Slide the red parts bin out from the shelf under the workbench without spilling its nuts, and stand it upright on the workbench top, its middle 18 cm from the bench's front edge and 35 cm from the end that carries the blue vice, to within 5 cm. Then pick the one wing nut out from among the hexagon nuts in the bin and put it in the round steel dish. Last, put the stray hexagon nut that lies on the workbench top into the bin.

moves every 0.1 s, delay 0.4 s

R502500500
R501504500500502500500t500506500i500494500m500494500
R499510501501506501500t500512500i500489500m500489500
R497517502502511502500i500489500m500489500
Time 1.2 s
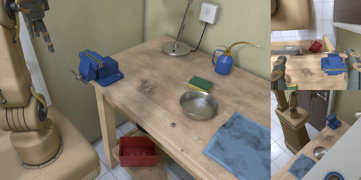C539 R427576405500600500435500576106t500437622i510562623m490562623e432534354

R495526502503515502500t500510499i500490499m500490499
R494532502504518502500t500507499i500490499m500490499
R494534502505520503500t500506500i500489500m500489500
R494535502506521503500t500505500i500488500m500488500
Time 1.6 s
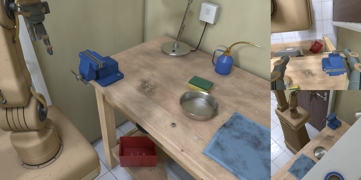C539 R427579405499600501440499580096t500445623i510555624m490555624e432534353

R494536501506521502500t500506500i500488500m500488500
R495536501506520502500t500507500i500488500m500488500
R496534501507519501500t500508500i500495500m500495500
R496528500506515501500t500509500i500495500m500495500
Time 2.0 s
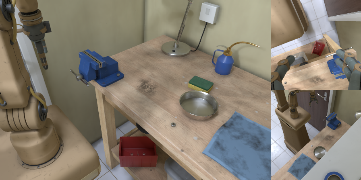C539 R423594407497600508465492593075t500453622i510543623m490543623e432534350

R497521500504511501500t500509500i500496500m500496500
R500512500503507500500t500509500
R501504500t500502500i500494500m500494500
Rt500511498i500489498m500489498
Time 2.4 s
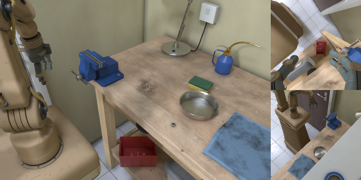C539 R420609407499599517493483598056t500461622i510532623m490532623e432534349

Rt500503500i500498500m500498500
Rt500501500i500503500m500503500
hold
R502500500
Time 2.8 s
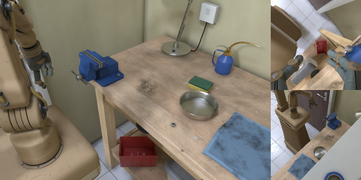C539 R420614407501598521501479598044t500469622i510527623m490527623e432534349

R503500500
hold
R503499500
hold
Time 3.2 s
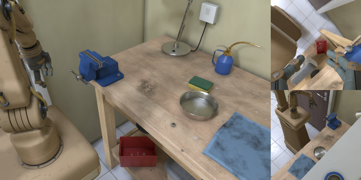C539 R420614407501598521501479598041t500472622i510527623m490527623e432534349

hold
R501501500
R501503500
R501507500e500508501
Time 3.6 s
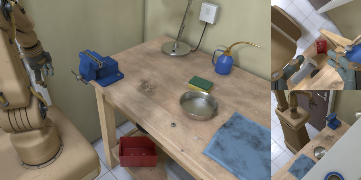C539 R420614407501598521501479598042t500471622i510528623m490528623e432534349

R501512500e500514500
R502516500e500518500
R502519500e500519501
R502524500e499520503
R501525500e499520503
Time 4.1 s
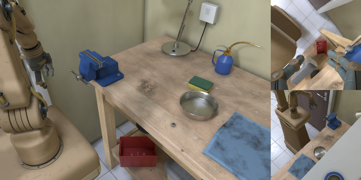C539 R420615407501598521501479598042t500471622i510528623m490528623e432535350

R501522499e500520501
R501519499e500520500
R502519500e500520501
R502519500e500520501
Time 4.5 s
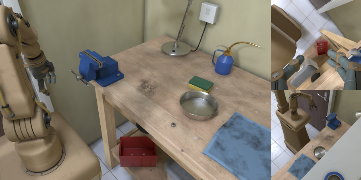C539 R420624407501598521501479598042t500471622i510528623m490528623e431543350

R501520500e500520501
R501519500e500520500
R502520500e500520501
R502519500e500520501
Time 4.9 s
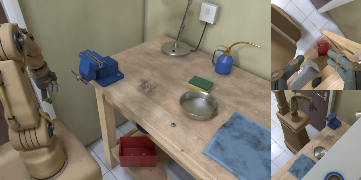C539 R420634407501598521501479598042t500471622i510528623m490528623e431552350

R501518500e500520500
R501520500e500520500
R501520499e500520500
R501520499e500520500
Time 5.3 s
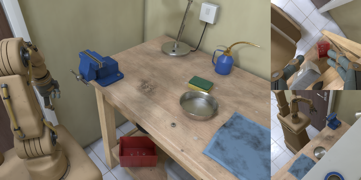C539 R420643407501598521501479598042t500471622i510528623m490528623e431561350

R501520500e500520501
R502520500e500520501
R502519500e500520501
R501518500e500520500
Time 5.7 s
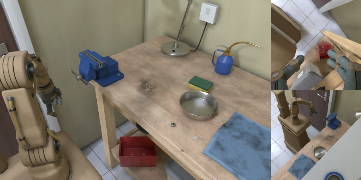C539 R420651407501598521501479598042t500471622i510528623m490528623e431570350

R501519500e500520500
R501520500e500520501
R501520500e500520501
R501519500e500520500
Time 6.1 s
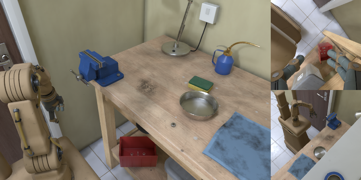C539 R420660407501598521501479598042t500471622i510528623m490528623e431578350

R501517499e500520499
R502513499e501519498
R502508500e500513499
hold
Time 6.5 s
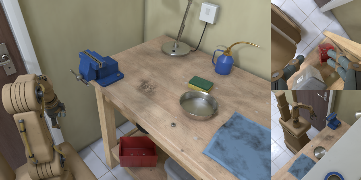C539 R420669407501598521501479598042t500471622i510528623m490528623e431587350

hold
R501501500
hold
hold
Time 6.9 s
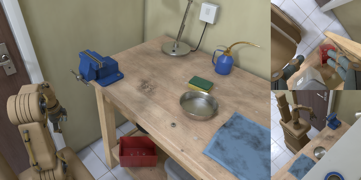C539 R420675407501598521501479598042t500471622i510528623m490528623e432595349

hold
R501502500
R501506500e500507501
R501511500e500513500
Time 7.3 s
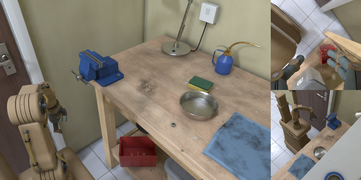C539 R420675407501598521501479598042t500471622i510528623m490528623e432595349

R501516500e500517500
R501520500e500519501
R501523500e500521502
R501525500e499521503
R501523500e500520502
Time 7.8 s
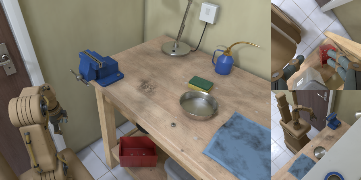C539 R420678407501598521501479598042t500471622i510528623m490528623e432598350

R501520499e500520501
R501520499e500520500
R501520500e500520501
R501519500e500520501
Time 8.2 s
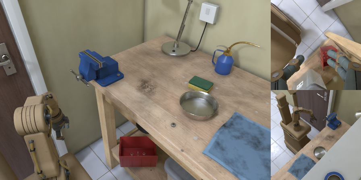C539 R420688407501598521501479598042t500471622i510528623m490528623e431606350

R501520500e500520501
R501520500e500520501
R501519500e500520500
R501519500e500520500
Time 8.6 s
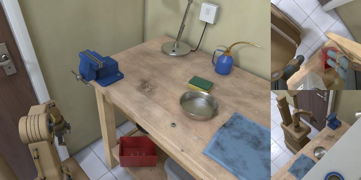C539 R420697407501598521501479598042t500471622i510528623m490528623e431615350

R501519500e500520500
R501520500e500520501
R501520500e500520500
R501520499e500520500
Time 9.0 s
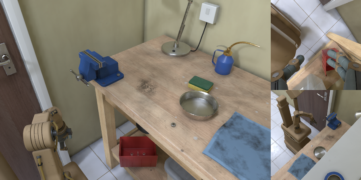C539 R420706407501598521501479598042t500471622i510528623m490528623e431624350

R501520499e500520500
R501519500e500520501
R501520500e500520501
R501521500e500520501
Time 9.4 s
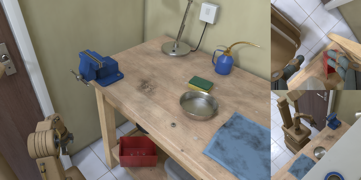C539 R420714407501598521501479598042t500471622i510528623m490528623e431633350

R501519500e500520500
R501519500e500520500
R501520500e500520501
R501518500e500520500
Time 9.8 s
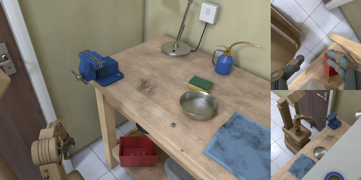C539 R420723407501598521501479598042t500471622i510528623m490528623e431642350

R501513500e501520497
R501508500e501514498
hold
hold
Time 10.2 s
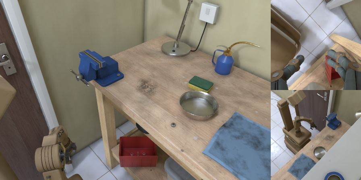C539 R420732407501598521501479598042t500471622i510528623m490528623e431651350

hold
hold
R508506503
R516512508
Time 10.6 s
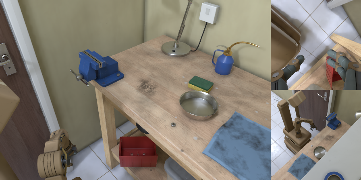C539 R420736407501598521501479598042t500471622i510528623m490528623e432656349

R525518514500500499500
R532522518500500498500
R537524519500500498500
R540525519500500497500
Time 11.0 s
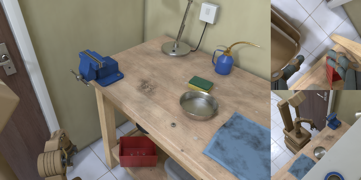C539 R421737408500598521501479598042t500471622i510528623m490528623e432656350

R541524520
R541523520501500497500
R542522519502500497500
R543521518502500497500
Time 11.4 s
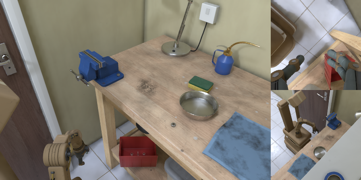C539 R434746415502598520501480598042t500471622i510528623m490528623e433659361

R544520518
R544519518501500497500
R545517517502500497500
R545515516502499497500
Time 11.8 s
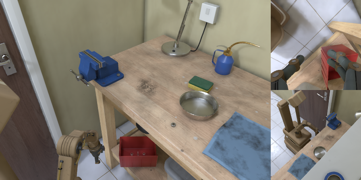C539 R452757424505598520500480598042t500471622i510528623m490528623e441665373

R546513516502499497500
R547512516503499497500
R545510515503499497500
R541508513502499497500
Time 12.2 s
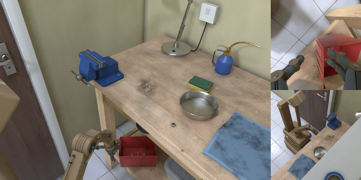C539 R471765432508597522499478598042t500471622i510528623m490528623e451675382

R531505509
R519503506501500498500
R509501503
R503500501501500499500
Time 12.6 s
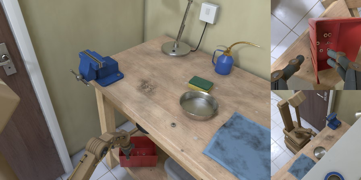C539 R491770439510596525497476597042t500471622i510528623m490528623e461688386

hold
hold
hold
hold
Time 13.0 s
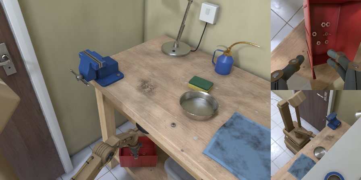C539 R500772441512596526496475597042t500471622i510528623m490528623e465696387

hold
R499500500
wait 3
R501510500t500502500i500499500m500499500
R501522500501500500500t500508498i500494499m500494499
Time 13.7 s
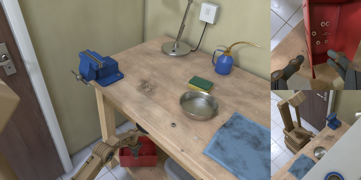C539 R500772442513596526496474596042t500471622i510528623m490528623e465695387

R502532500502500500500t500505500i500495500m500495500
R502538500502499500500t500504500
R501536500t500503501i500496501m500496501
R501530499501500500500t500504500i500496500m500496500
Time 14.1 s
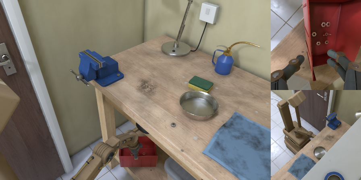C539 R500775442513596526496474596041t500472622i510528623m490528623e465697387

R501524499t500504500i500495500m500495500
R500519500t500504500i500495500m500495500
R500511500t500501500i500499500m500499500
Rt500508497i500494498m500494498
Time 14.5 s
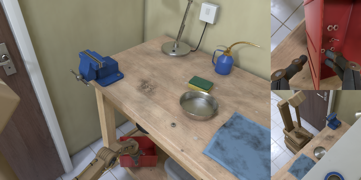C539 R501791442512595528495472596030t500478622i510522623m490522623e467707389

Rt500501500i500498500m500498500
Rt500504499i500497499m500497499
Rt500510497i500492498m500492498
Rt500502501i500497501m500497501
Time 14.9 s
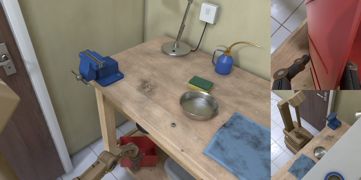C539 R501797442513595529495472596022t500481622i510518623m490518623e467715389

Rt500501502i500498501m500498501
Rt500500503i500499502m500499502
Rt500502501i500496500m500496500
Rt500505500i500495500m500495500
Rt500505500i500495500m500495500
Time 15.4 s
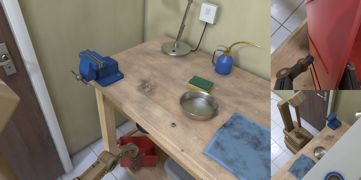C539 R501797442513595529495472596007t500490620i510511622m490511622e467715389

Rt500501500i500495500m500495500
Rt500499500i500495500m500495500
Rt500507497i500495498m500496498
Rt500518491i500489494m500489494
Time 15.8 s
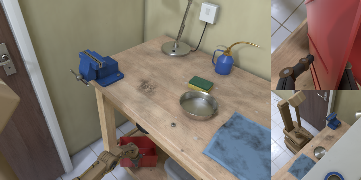C539 R501797442513595529495472596004t500490622i510509623m490509623e467715389

Rt500527484i500483490m500483490
Rt500526483i500482489m500482489
Ri500481489m500481489
Ri500480489
Rt500524484
hold
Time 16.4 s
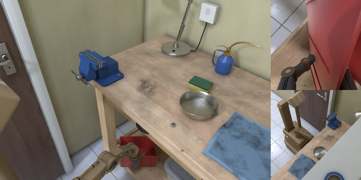C539 R501798442513595529495472596000t500494622i510506623m490505623e467715389

R500498500
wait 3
R500499496
R500499490501501500500
R499498482502501500500
R498498475502501500500
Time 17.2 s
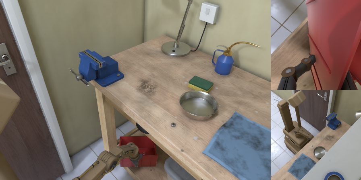C539 R501797442513595529495472596000t500494621i510505623m490505623e467715389

R497496470502501500500
R497491469502502500500
R496474476501503500500
R493456486500505500500
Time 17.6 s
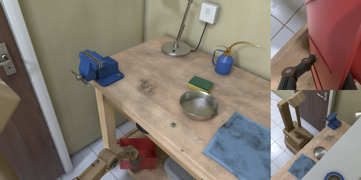C539 R500797436513594530496470595000t500494621i510505623m490506623e468709388

R490449490499507500500m500479488
R488449490499508500500
R484451487500509501500
R481453484500511501500
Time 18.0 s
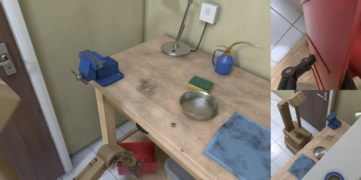C539 R499789425514594531500469595000t500494621i510505623m490506623e470696383

R477456481500512500500
R474459479500513500500
R472462477500515501500
R471465475501516500500
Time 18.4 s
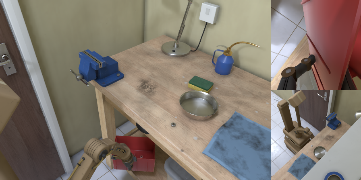C539 R493768419518594527512470595000t500494621i510505623m490506623e462677377

R470467473501516500500
R470468471500516500500
R470470470500517500500
R470472469500518500500
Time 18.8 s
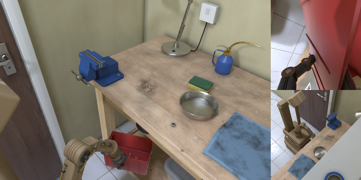C539 R481751409523595523531471590000t500494621i510505623m490506623e448662365

R470474468500518500500
R472476469500517500500
R478481476500514500500
R485487483500510500500
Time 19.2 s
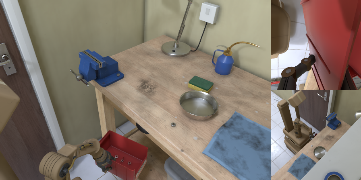C539 R467738396528594517552470580000t500494621i510505623m490506623e435656347

R493492491
R499496498501502500500
Rt500524485
hold
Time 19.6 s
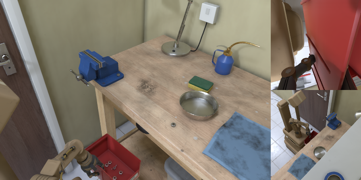C539 R456729384531595510568471567000t500494621i510505623m490506623e431657329

hold
hold
hold
R501499500501500498500
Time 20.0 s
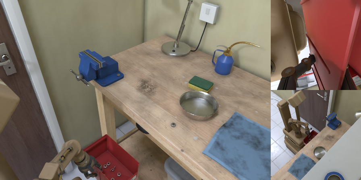C539 R455728382530595510571471565000t500494621i510505623m490506623e431658326

hold
hold
hold
R501497500
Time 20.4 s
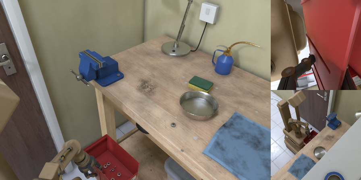C539 R455728382531595509571471564000t500494621i510505623m490506623e431658327

R501494500e500495500
R501491500e500491500
R501488499e500488500
R501485499e500486499
R501482500e500483500
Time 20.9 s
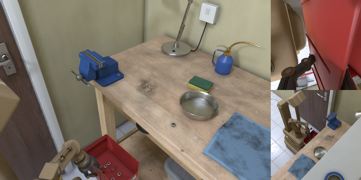C539 R455728382532594510570470565000t500494622i510505623m490506623e432658326

R501479500e500481500
R501476500e500480499
R501473500e500480498
R501474500e500480498
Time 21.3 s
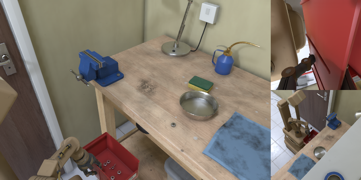C539 R455723382532594510570470564000t500494622i510505623m490506623e432653326

R501476499e500480499
R501477499t500523486m500478487e500479499
R501477500e500479500
R501477500e500479500
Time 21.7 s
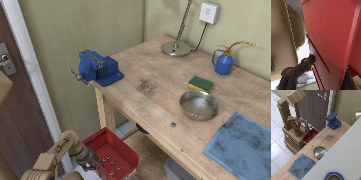C539 R455713382531594510570470564000t500494622i510505623m490506623e432644326

R501478500e500479500
R501478500e500479500
R501477500e500479500
R501478500e500479500
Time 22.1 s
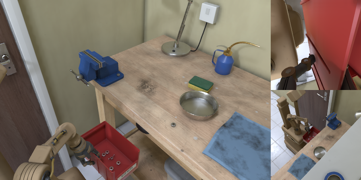C539 R455703382532594510570470564000t500494622i510504623m490506623e431634326

R501478499e500479500
R501477499e500479499
R501478500e500479500
R501477500e500479500
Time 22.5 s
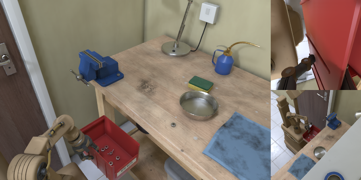C539 R455693382531594510570470564000t500494622i510504623m490506623e431625326

R501476500e500479499
R501477500e500479500
R501478499e500479500
R501478499e500479500
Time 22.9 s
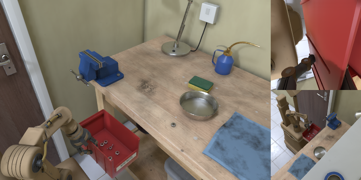C539 R455684382532594510570470564000t500494622i510504623m490506623e432615326

R501477500e500479500
R501477500e500479500
R502478500e500479500
R502478500e500479500
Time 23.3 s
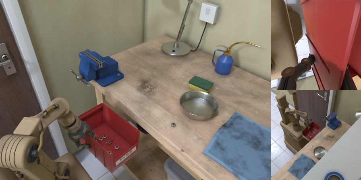C539 R455674382532594510570470564000t500494622i510504623m490506623e432606326

R501477499e500479500
R501477499e500479499
R501476500e500479500
R501477500e500479500
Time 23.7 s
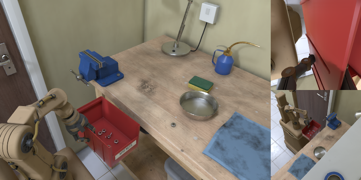C539 R455664382532594510570470564000t500494622i510504623m490506623e431596326

R501477500e500479500
R501477499e500479500
R502478499e500479500
R502478500e500479500
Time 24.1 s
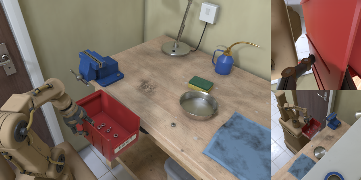C539 R455654382531594510570470564000t500494622i510504623m490506623e431586326

R501478500e500479500
R501477500e500479500
R501477499e500479500
R501479499e500479500
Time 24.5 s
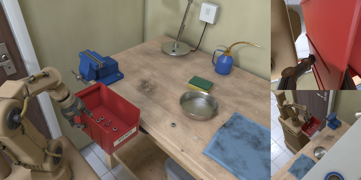C539 R455645382532594510570470564000t500494622i510504623m490506623e431577326

R501482500e500479501
R502485500e500481502
R502488500e500487501
R501491500e500493500
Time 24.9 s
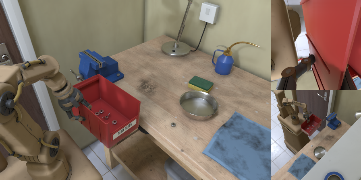C539 R455635382532594510570470564000t500494622i510504623m490506623e432567326

R501494500
hold
hold
hold
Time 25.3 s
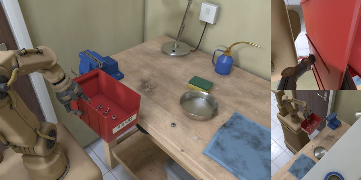C539 R455629382532594509570470564000t500494622i510504623m490506623e432559327

R509496506501497500500
R517493514501494500500
R527490522500490499500
R535488528501487499500
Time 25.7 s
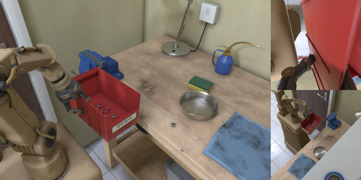C539 R455628382532594510570470564000t500494622i510504623m490506623e432558326

R540487530501485499500
R543487531501484499500m500478486
R544489530501483499500
R544490529502482498500
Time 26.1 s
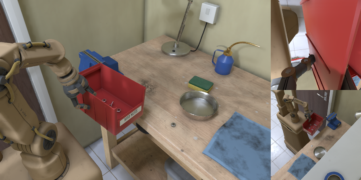C539 R461626388530595512565471571000t500494622i510504623m490506623e431557332

R545492528502481498500
R546494527502480499500
R545498525502480499500
R542502523502479499500
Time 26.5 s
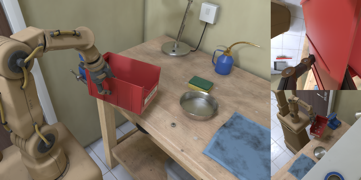C539 R479622402525595518547472584000t500494622i510504623m490506623e437556348

R538506519502479498500
R535511516502479498500
R530515513501480499500
R526519510501482499500
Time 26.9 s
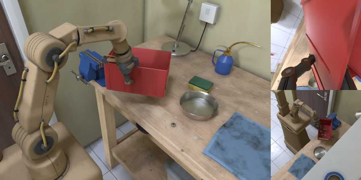C539 R498620414519595525520471593000t500494622i510504623m490506623e451562361

R517525506502487500500
R509529502502493500500
R503524500
R501516499
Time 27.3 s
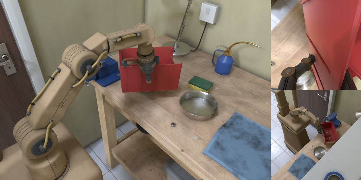C539 R513625422511595530490471595000t500494622i510504623m490506623e466575370

R500507499
R500502499
hold
hold
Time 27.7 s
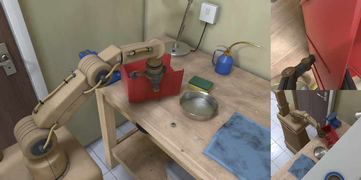C539 R518638424507595532478470593000t500494622i510504623m490506623e472583372

R500502500499500501500t500516491i500486492m500487493
Rt500502501i500501501m500498500
Rt500474507i500524506m500519505
Rt500454505i500544505m500550503
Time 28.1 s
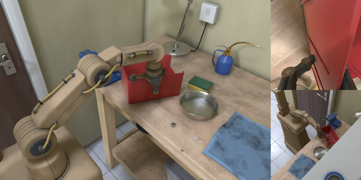C539 R517639424507594533478470593000t500494622i510504623m490506623e472582372

Rt500452501i500546501m500552500
R501500499t500467496i500534497
Rt500479494i500522495m500520495
Rt500488496i500514496m500509497
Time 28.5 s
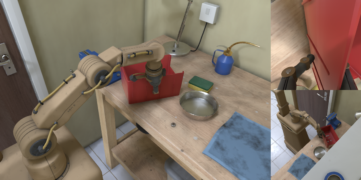C539 R517639424507595532478470593016t500484626i510514626m490513626e472583373

Rt500492497m500504498
R500495499501500500500t500503499i500498498m500496499
R498486498t500511499i500490499m500489499
R496473497501500499500t500511499i500490499
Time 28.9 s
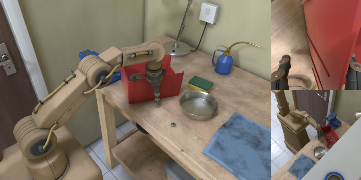C539 R517640424507595532478470593103t500441624i510557626m490560625e472583373

R494461497502500498500t500510499i500490499m500490499
R493457498502503499500t500508499i500489498m500489498
R493460500503510502500t500507500i500488495m500488495
R494471502504517505500t500506500i500487490m500487491
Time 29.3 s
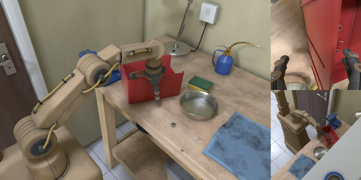C539 R517635423507594533478470593096t500444623i510554624m490554624e471582372

R495487504504523509500t500506497i500487487m500487487
R496498505504527511500t500507494i500489490m500489490
R497501506504528511500t500508491i500490494m500490494
R497500506504528510500t500510489i500490498m500490498
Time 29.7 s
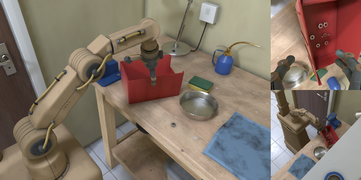C539 R513618423510593536488466593072t500454622i510540621m490541621e468576370

R497500505504528510500t500511491i500495500m500495500
R497500505504528511500t500509494i500495500m500495500
R497500505504528511500t500507498i500496500m500496500
R497500506504528510500t500505500i500497500
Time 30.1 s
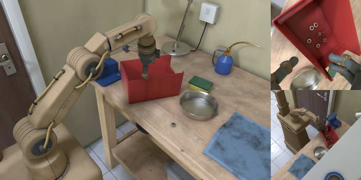C539 R511616426511592537531462587050t500463616i510526609m490527609e466576371

R497499506504528510500t500507500
R497500505504528511500t500506499i500499499m500499499
R497500505504528511500t500502500i500499500m500499500
R497500506504528510500t500500499m500498499
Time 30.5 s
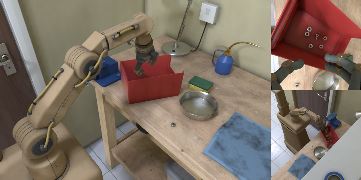C539 R510616429512592537570466563033t500473608i510520609m490521609e465575372

R497502507504528510500t500504498i500495498m500495498
R500511510505527509500t500501500i500499500m500499500
R505524516505524507500t500501501i500501501m500501501
R509535520505520505500
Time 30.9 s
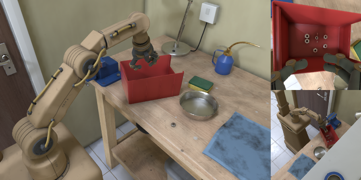C539 R508616431513592537594476525026t500479608i510519609m490519609e464576373

R512539522505515502500i500502501
R512536519504510501500i500501500m500501500
R509527514503506500500
R505516508502504500500
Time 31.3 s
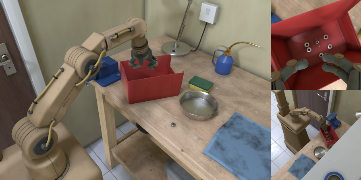C539 R509624437516591538598488487023t500480608i510518609m490517609e464578376

R502506503
R501501500
R501500499
hold
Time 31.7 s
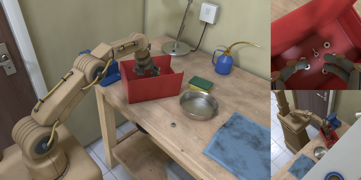C539 R513638445520590539596491472025t500480608i510519609m490519609e467587381

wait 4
R501509499499501500500
R503519500498501501500
R504526501498501501500
R505529501498502501500
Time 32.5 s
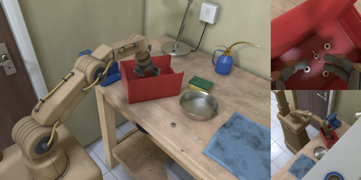C539 R513638445521589540595491471025t500480608i510519609m490519609e467588382

R504524501
R503517500
R502509499
R501503499
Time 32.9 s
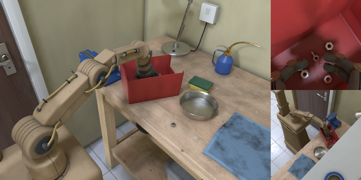C539 R514647446520591537595491470025t500480608i510519609m490519609e468592383

hold
Rm500501501
Rt500503500i500497500m500498501
Rt500505500i500495500m500496501
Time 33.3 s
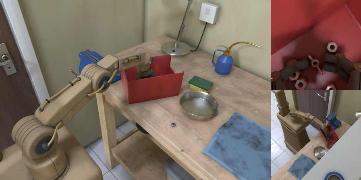C539 R515654446520591536595491469025t500480608i510519609m490518608e469597385

Rt500505500i500495500
Rt500504500i500495500m500496501
Rt500503500i500495500m500496501
Ri500495500m500496501
Rt500503500i500495500m500496501
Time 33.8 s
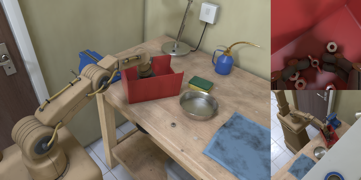C539 R515654446520591536595491469019t500483608i510516609m490517608e469597385

Rt500503500i500495500m500496501
Rt500504500i500495500m500496501
Rt500499500i500495500m500501501
Rt500500499i500499499m500500501
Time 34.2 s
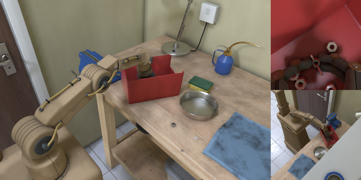C539 R515654446520591536595491469011t500486608i510511609m490513608e469597385

Rt500502497i500499498m500498499
Rt500504497i500499498m500497499
hold
Ri500498499
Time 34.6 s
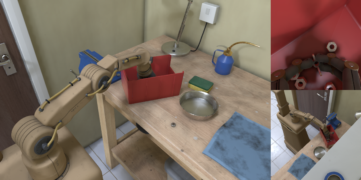C539 R515653446520591536595491469007t500487609i510506610m490512609e469597385

Rt500503499
hold
R500499500m500496500
R500491499
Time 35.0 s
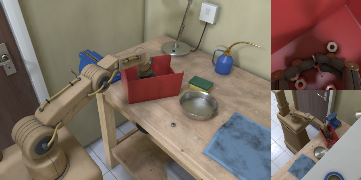C539 R515654446520591536595491469006t500488607i510506608m490512608e469597385

R499480497
R499466496502500499500t500502499i500499500
R500455495503500498500m500497498
R506452490505502497500
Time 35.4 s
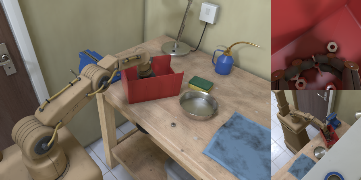C539 R515653446520591536595491469006t500488608i510505608m490512609e469597385

R513453485507503497500
R521458479508505497500t500503499m500496498
R526464475508507497500
R532475471507510497500
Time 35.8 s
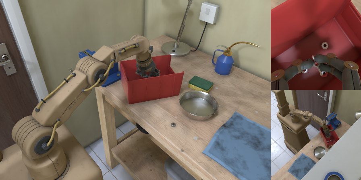C539 R515637444522589539594490469006t500488608i510505608m490511609e468590382

R537488468506513499500
R539501467506513500500m500496497
R539511468505513500500
R537520470503512499500t500504498i500498499m500495497
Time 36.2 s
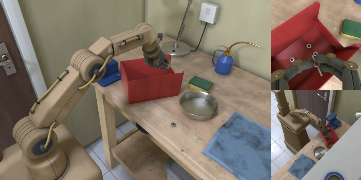C539 R524619435530583547591490459006t500488608i510505608m490511609e467579374

R534528473503510499500
R532533475503508499500
R528534478502507499500
R521529483501505500500
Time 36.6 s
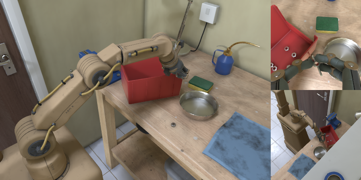C539 R541621421540579547581494442005t500488608i510505608m490511609e473579367

R515521488500503500500
R508511494t500503499i500499500
Ri500500501m500496498
hold
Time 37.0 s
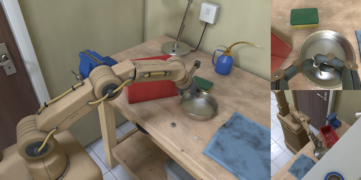C539 R554635411545577545574496433005t500489608i510505608m490511609e479586363

Rt500502499
Ri500499499
hold
R502503499500501499500
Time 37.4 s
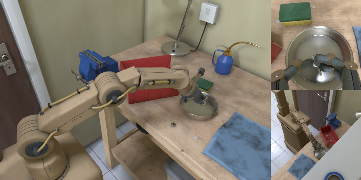C539 R557639408546577544573496431005t500489608i510505609m490511609e482590363

R506510500500502498500
R509517501500502498500
R510520501500502497500
R509519501
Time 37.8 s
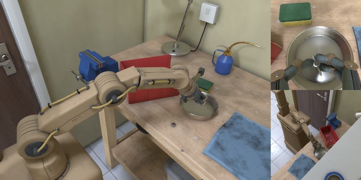C539 R557639409547577544572496431005t500488608i510505609m490511609e482590363

R506516502499501499500
R503510501t500501500m500498499
Rt500501500i500499500m500499500
Rt500499500i500501500m500501500
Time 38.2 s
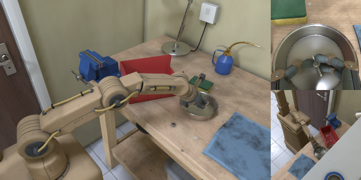C539 R561646409551575543570493429005t500488608i510505609m490511609e483595364

Rt500498500i500502500m500502500
Rt500497500i500503500m500503500
Rt500497500i500504500m500504500
Rt500492500i500512500m500509500
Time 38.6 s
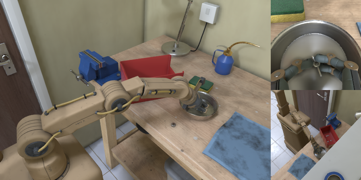C539 R562650410551575542570492429006t500488609i510505609m490511609e485599365

Ri500512500
Rm500505500
Rm500501500
hold
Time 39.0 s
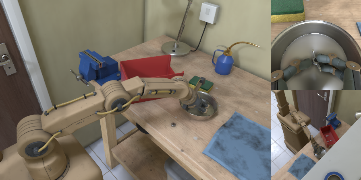C539 R562650410551575542570492429012t500485609i510509609m490515609e485599365

hold
hold
hold
R498491497
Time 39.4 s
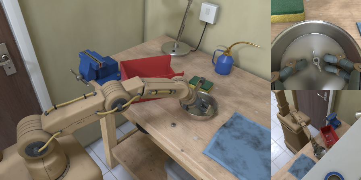C539 R562650410551575542570492429027t500478609i510519609m490520609e485599365

R493481493499499502500
R481477485493499508500
R469478477487499514500
R462483472484498518500
R460489470484498520500
R461495470484499520500
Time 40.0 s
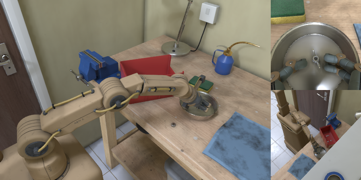C539 R560646408550576542570492429027t500478609i510520609m490520609e483595364

R463500472485499520500
R470503478488499517500
R478505484491500512500
R488504491495500507500
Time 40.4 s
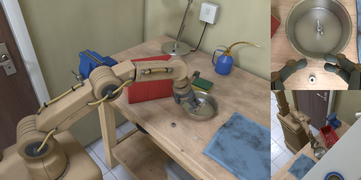C539 R545638397529592525574495432027t500478609i510520609m490520609e479585362

hold
R499501499499500501500
hold
hold
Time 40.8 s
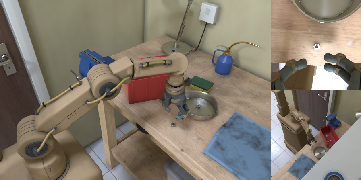C539 R532639387507599508575500434027t500478609i510520609m490520609e479583362

R504510501500502500500
R507521503500505500500
R509528504500507500500
R510531505500507500500
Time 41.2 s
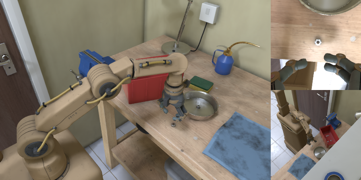C539 R530640386505600506575500434027t500478609i510520609m490520609e479584362

R508526504500504500500
R505518502
R503509501
hold
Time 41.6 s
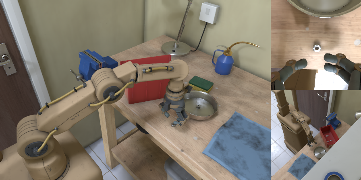C539 R533647387505600505570500429027t500478609i510520609m490520609e481589363

hold
Rt500504500i500497500m500498501
Rt500507500i500495500m500496501
Rt500506500
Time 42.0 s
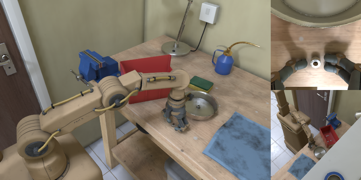C539 R535655389505600505568500426027t500479608i510520609m490520608e483595364

Ri500495500m500496501
Rt500502500i500495500m500496501
Ri500495500m500496501
Rt500502500i500495500m500496501
Rt500503500i500495500m500496501
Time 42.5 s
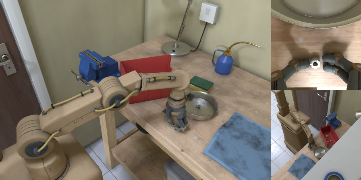C539 R535656389505600505568500426018t500484608i510516609m490517608e483595364

Rt500499500i500495500m500501501
Rt500498500i500495500
Rt500500499i500500499m500499500
Rt500504499i500500499m500498500
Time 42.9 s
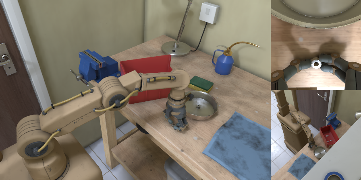C539 R535655389505600505568500426012t500486608i510511609m490513608e483595364

Rt500505498i500500498m500497499
Ri500498499
Rm500496500
Rt500503499m500497500
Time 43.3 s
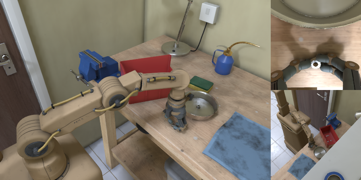C539 R535656389505600505568500426011t500485608i510507609m490513608e483595364

hold
R500500500
R498493499
R496483500500501500500i500497499m500496499
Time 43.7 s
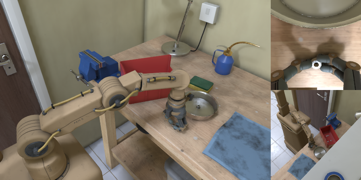C539 R535656389505600505568500426009t500487607i510508609m490513608e483595364

R492471507502502498500
R489464516503503497500
R486462522504504496500t500502499i500498499m500497499
R485462525504504495500
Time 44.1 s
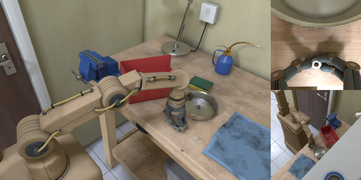C539 R534654389505600505568500426009t500487608i510508609m490513609e483594364

R483464528505504495500t500503499m500496499
R482466530505504495500m500496498
R481469532505505494500
R479473534505505494500t500504498
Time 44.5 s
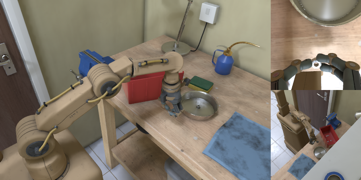C539 R530640395510599508564500423009t500487608i510507609m490513609e477584365

R477478536505505494500
R477483537505505494500
R477489538505505493500
R477494537505504494500
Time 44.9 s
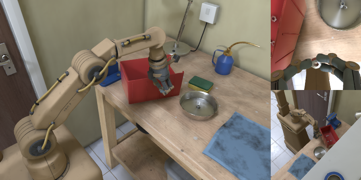C539 R522625409520597514559500419009t500487608i510507609m490512609e468576369

R482498529504503495500
R488500520503503497500
R494500510
hold
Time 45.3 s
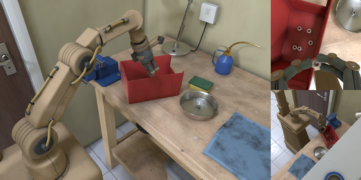C539 R511617425531593518552499415009t500487608i510507609m490512609e460574374

hold
hold
R506508503500498499500
R512518507501496498500
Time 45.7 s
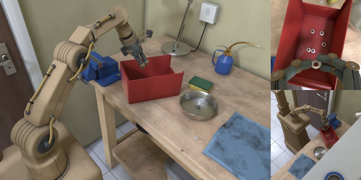C539 R505616435537591521549500413009t500487608i510507609m490512609e457575379

R519529512502494497500
R523537515502492496500
R522543515502493497500
R518545513502495498500
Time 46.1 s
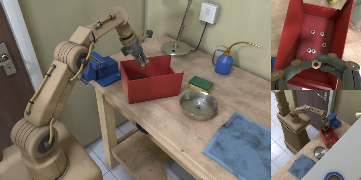C539 R506617436537590521550500413009t500487608i510507609m490512609e457576379

R512544509501497499500
R508541505500499500500
R505532503
R504520502t500502499
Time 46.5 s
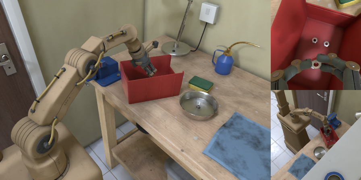C539 R514633442538588527558500419009t500487608i510507609m490512609e462584383

R503509501t500501500i500499500m500499500
Rt500499500i500501500m500501500
R500500499t500499500i500502500m500502500
Rt500498500i500503500m500503500
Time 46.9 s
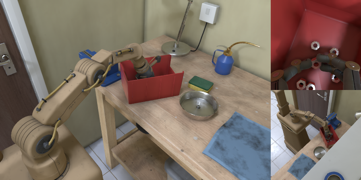C539 R518651445538588528560500420009t500487608i510507609m490512609e466594386

Rt500497500i500503500
Rt500494500i500507500m500506501
Rt500494500i500510500m500509501
Rt500496500i500509500m500510501
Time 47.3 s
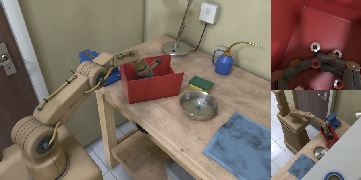C539 R519653445538588528560500420011t500486608i510508609m490513609e466596386

Rm500509500
Rm500507500
hold
Rm500503501
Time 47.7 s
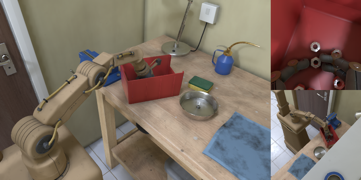C539 R519653445538588528560500420021t500481608i510514609m490517609e466596386

Rm500501501
Rm500500501
Rm500499501
hold
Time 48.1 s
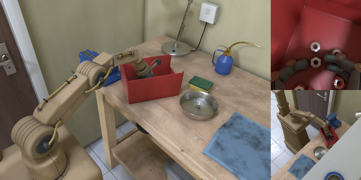C539 R519653445538588528560500420029t500479608i510520609m490525608e466596386

R501499500m500498501
R499491499m500498501
R497481496500499501500m500497501
R494468493m500497500
R492458492501500500500t500499500i500501500
R490453490501500499500m500499499
R489452488502500498500t500497500i500504500m500502500
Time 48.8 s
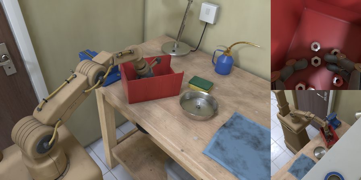C539 R518650445538588528560500420029t500479608i510520609m490524610e466595386

R488453486503500496500t500496500m500503500
R486456484504500495500t500498500m500502500
R485461482505500493500t500493500i500507500m500507500
R484467480506500491500t500499500i500502500m500502500
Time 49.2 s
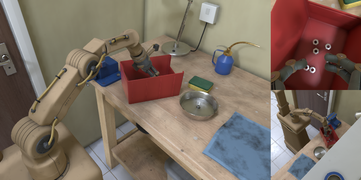C539 R514632441538587530561500421028t500478608i510521609m490521609e462583382

R483473479507501491500t500494500i500506500m500506500
R484478478507501491500t500499500i500501500m500501500
R487483482506500492500t500494502i500506502m500506502
R490488486504500494500t500492507i500510509m500510509
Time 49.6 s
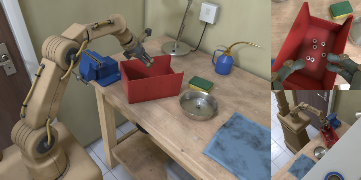C539 R508613434547581536561500421038t500473608i510526609m490526609e453568371

R495494493502500497500t500485513i500515513m500515513
Rt500487511i500511510m500511510
hold
Ri500504502m500504502
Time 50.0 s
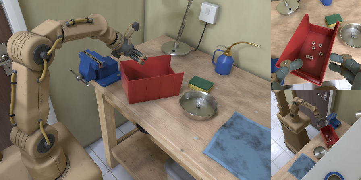C539 R501603426557570544561501420046t500469609i510530611m490530611e442558357

hold
Rt500498500
R502500499
Rt500499500
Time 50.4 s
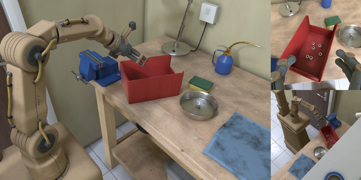C539 R500602425558568545561500420074t500455622i510543622m490543622e440558354

hold
hold
hold
hold
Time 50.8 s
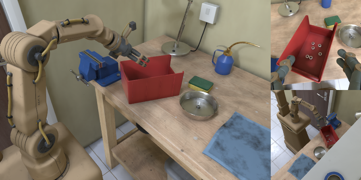C539 R500602425558568544561500420079t500453622i510546623m490546623e441558354

hold
hold
hold
hold
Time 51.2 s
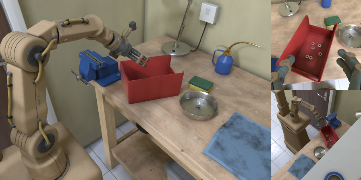C539 R500602425558568544561500420078t500453622i510546623m490546623e441558354

hold
hold
hold
hold
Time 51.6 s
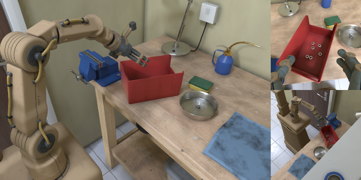C539 R500602425558568544561500420078t500453622i510546623m490546623e441558354

done
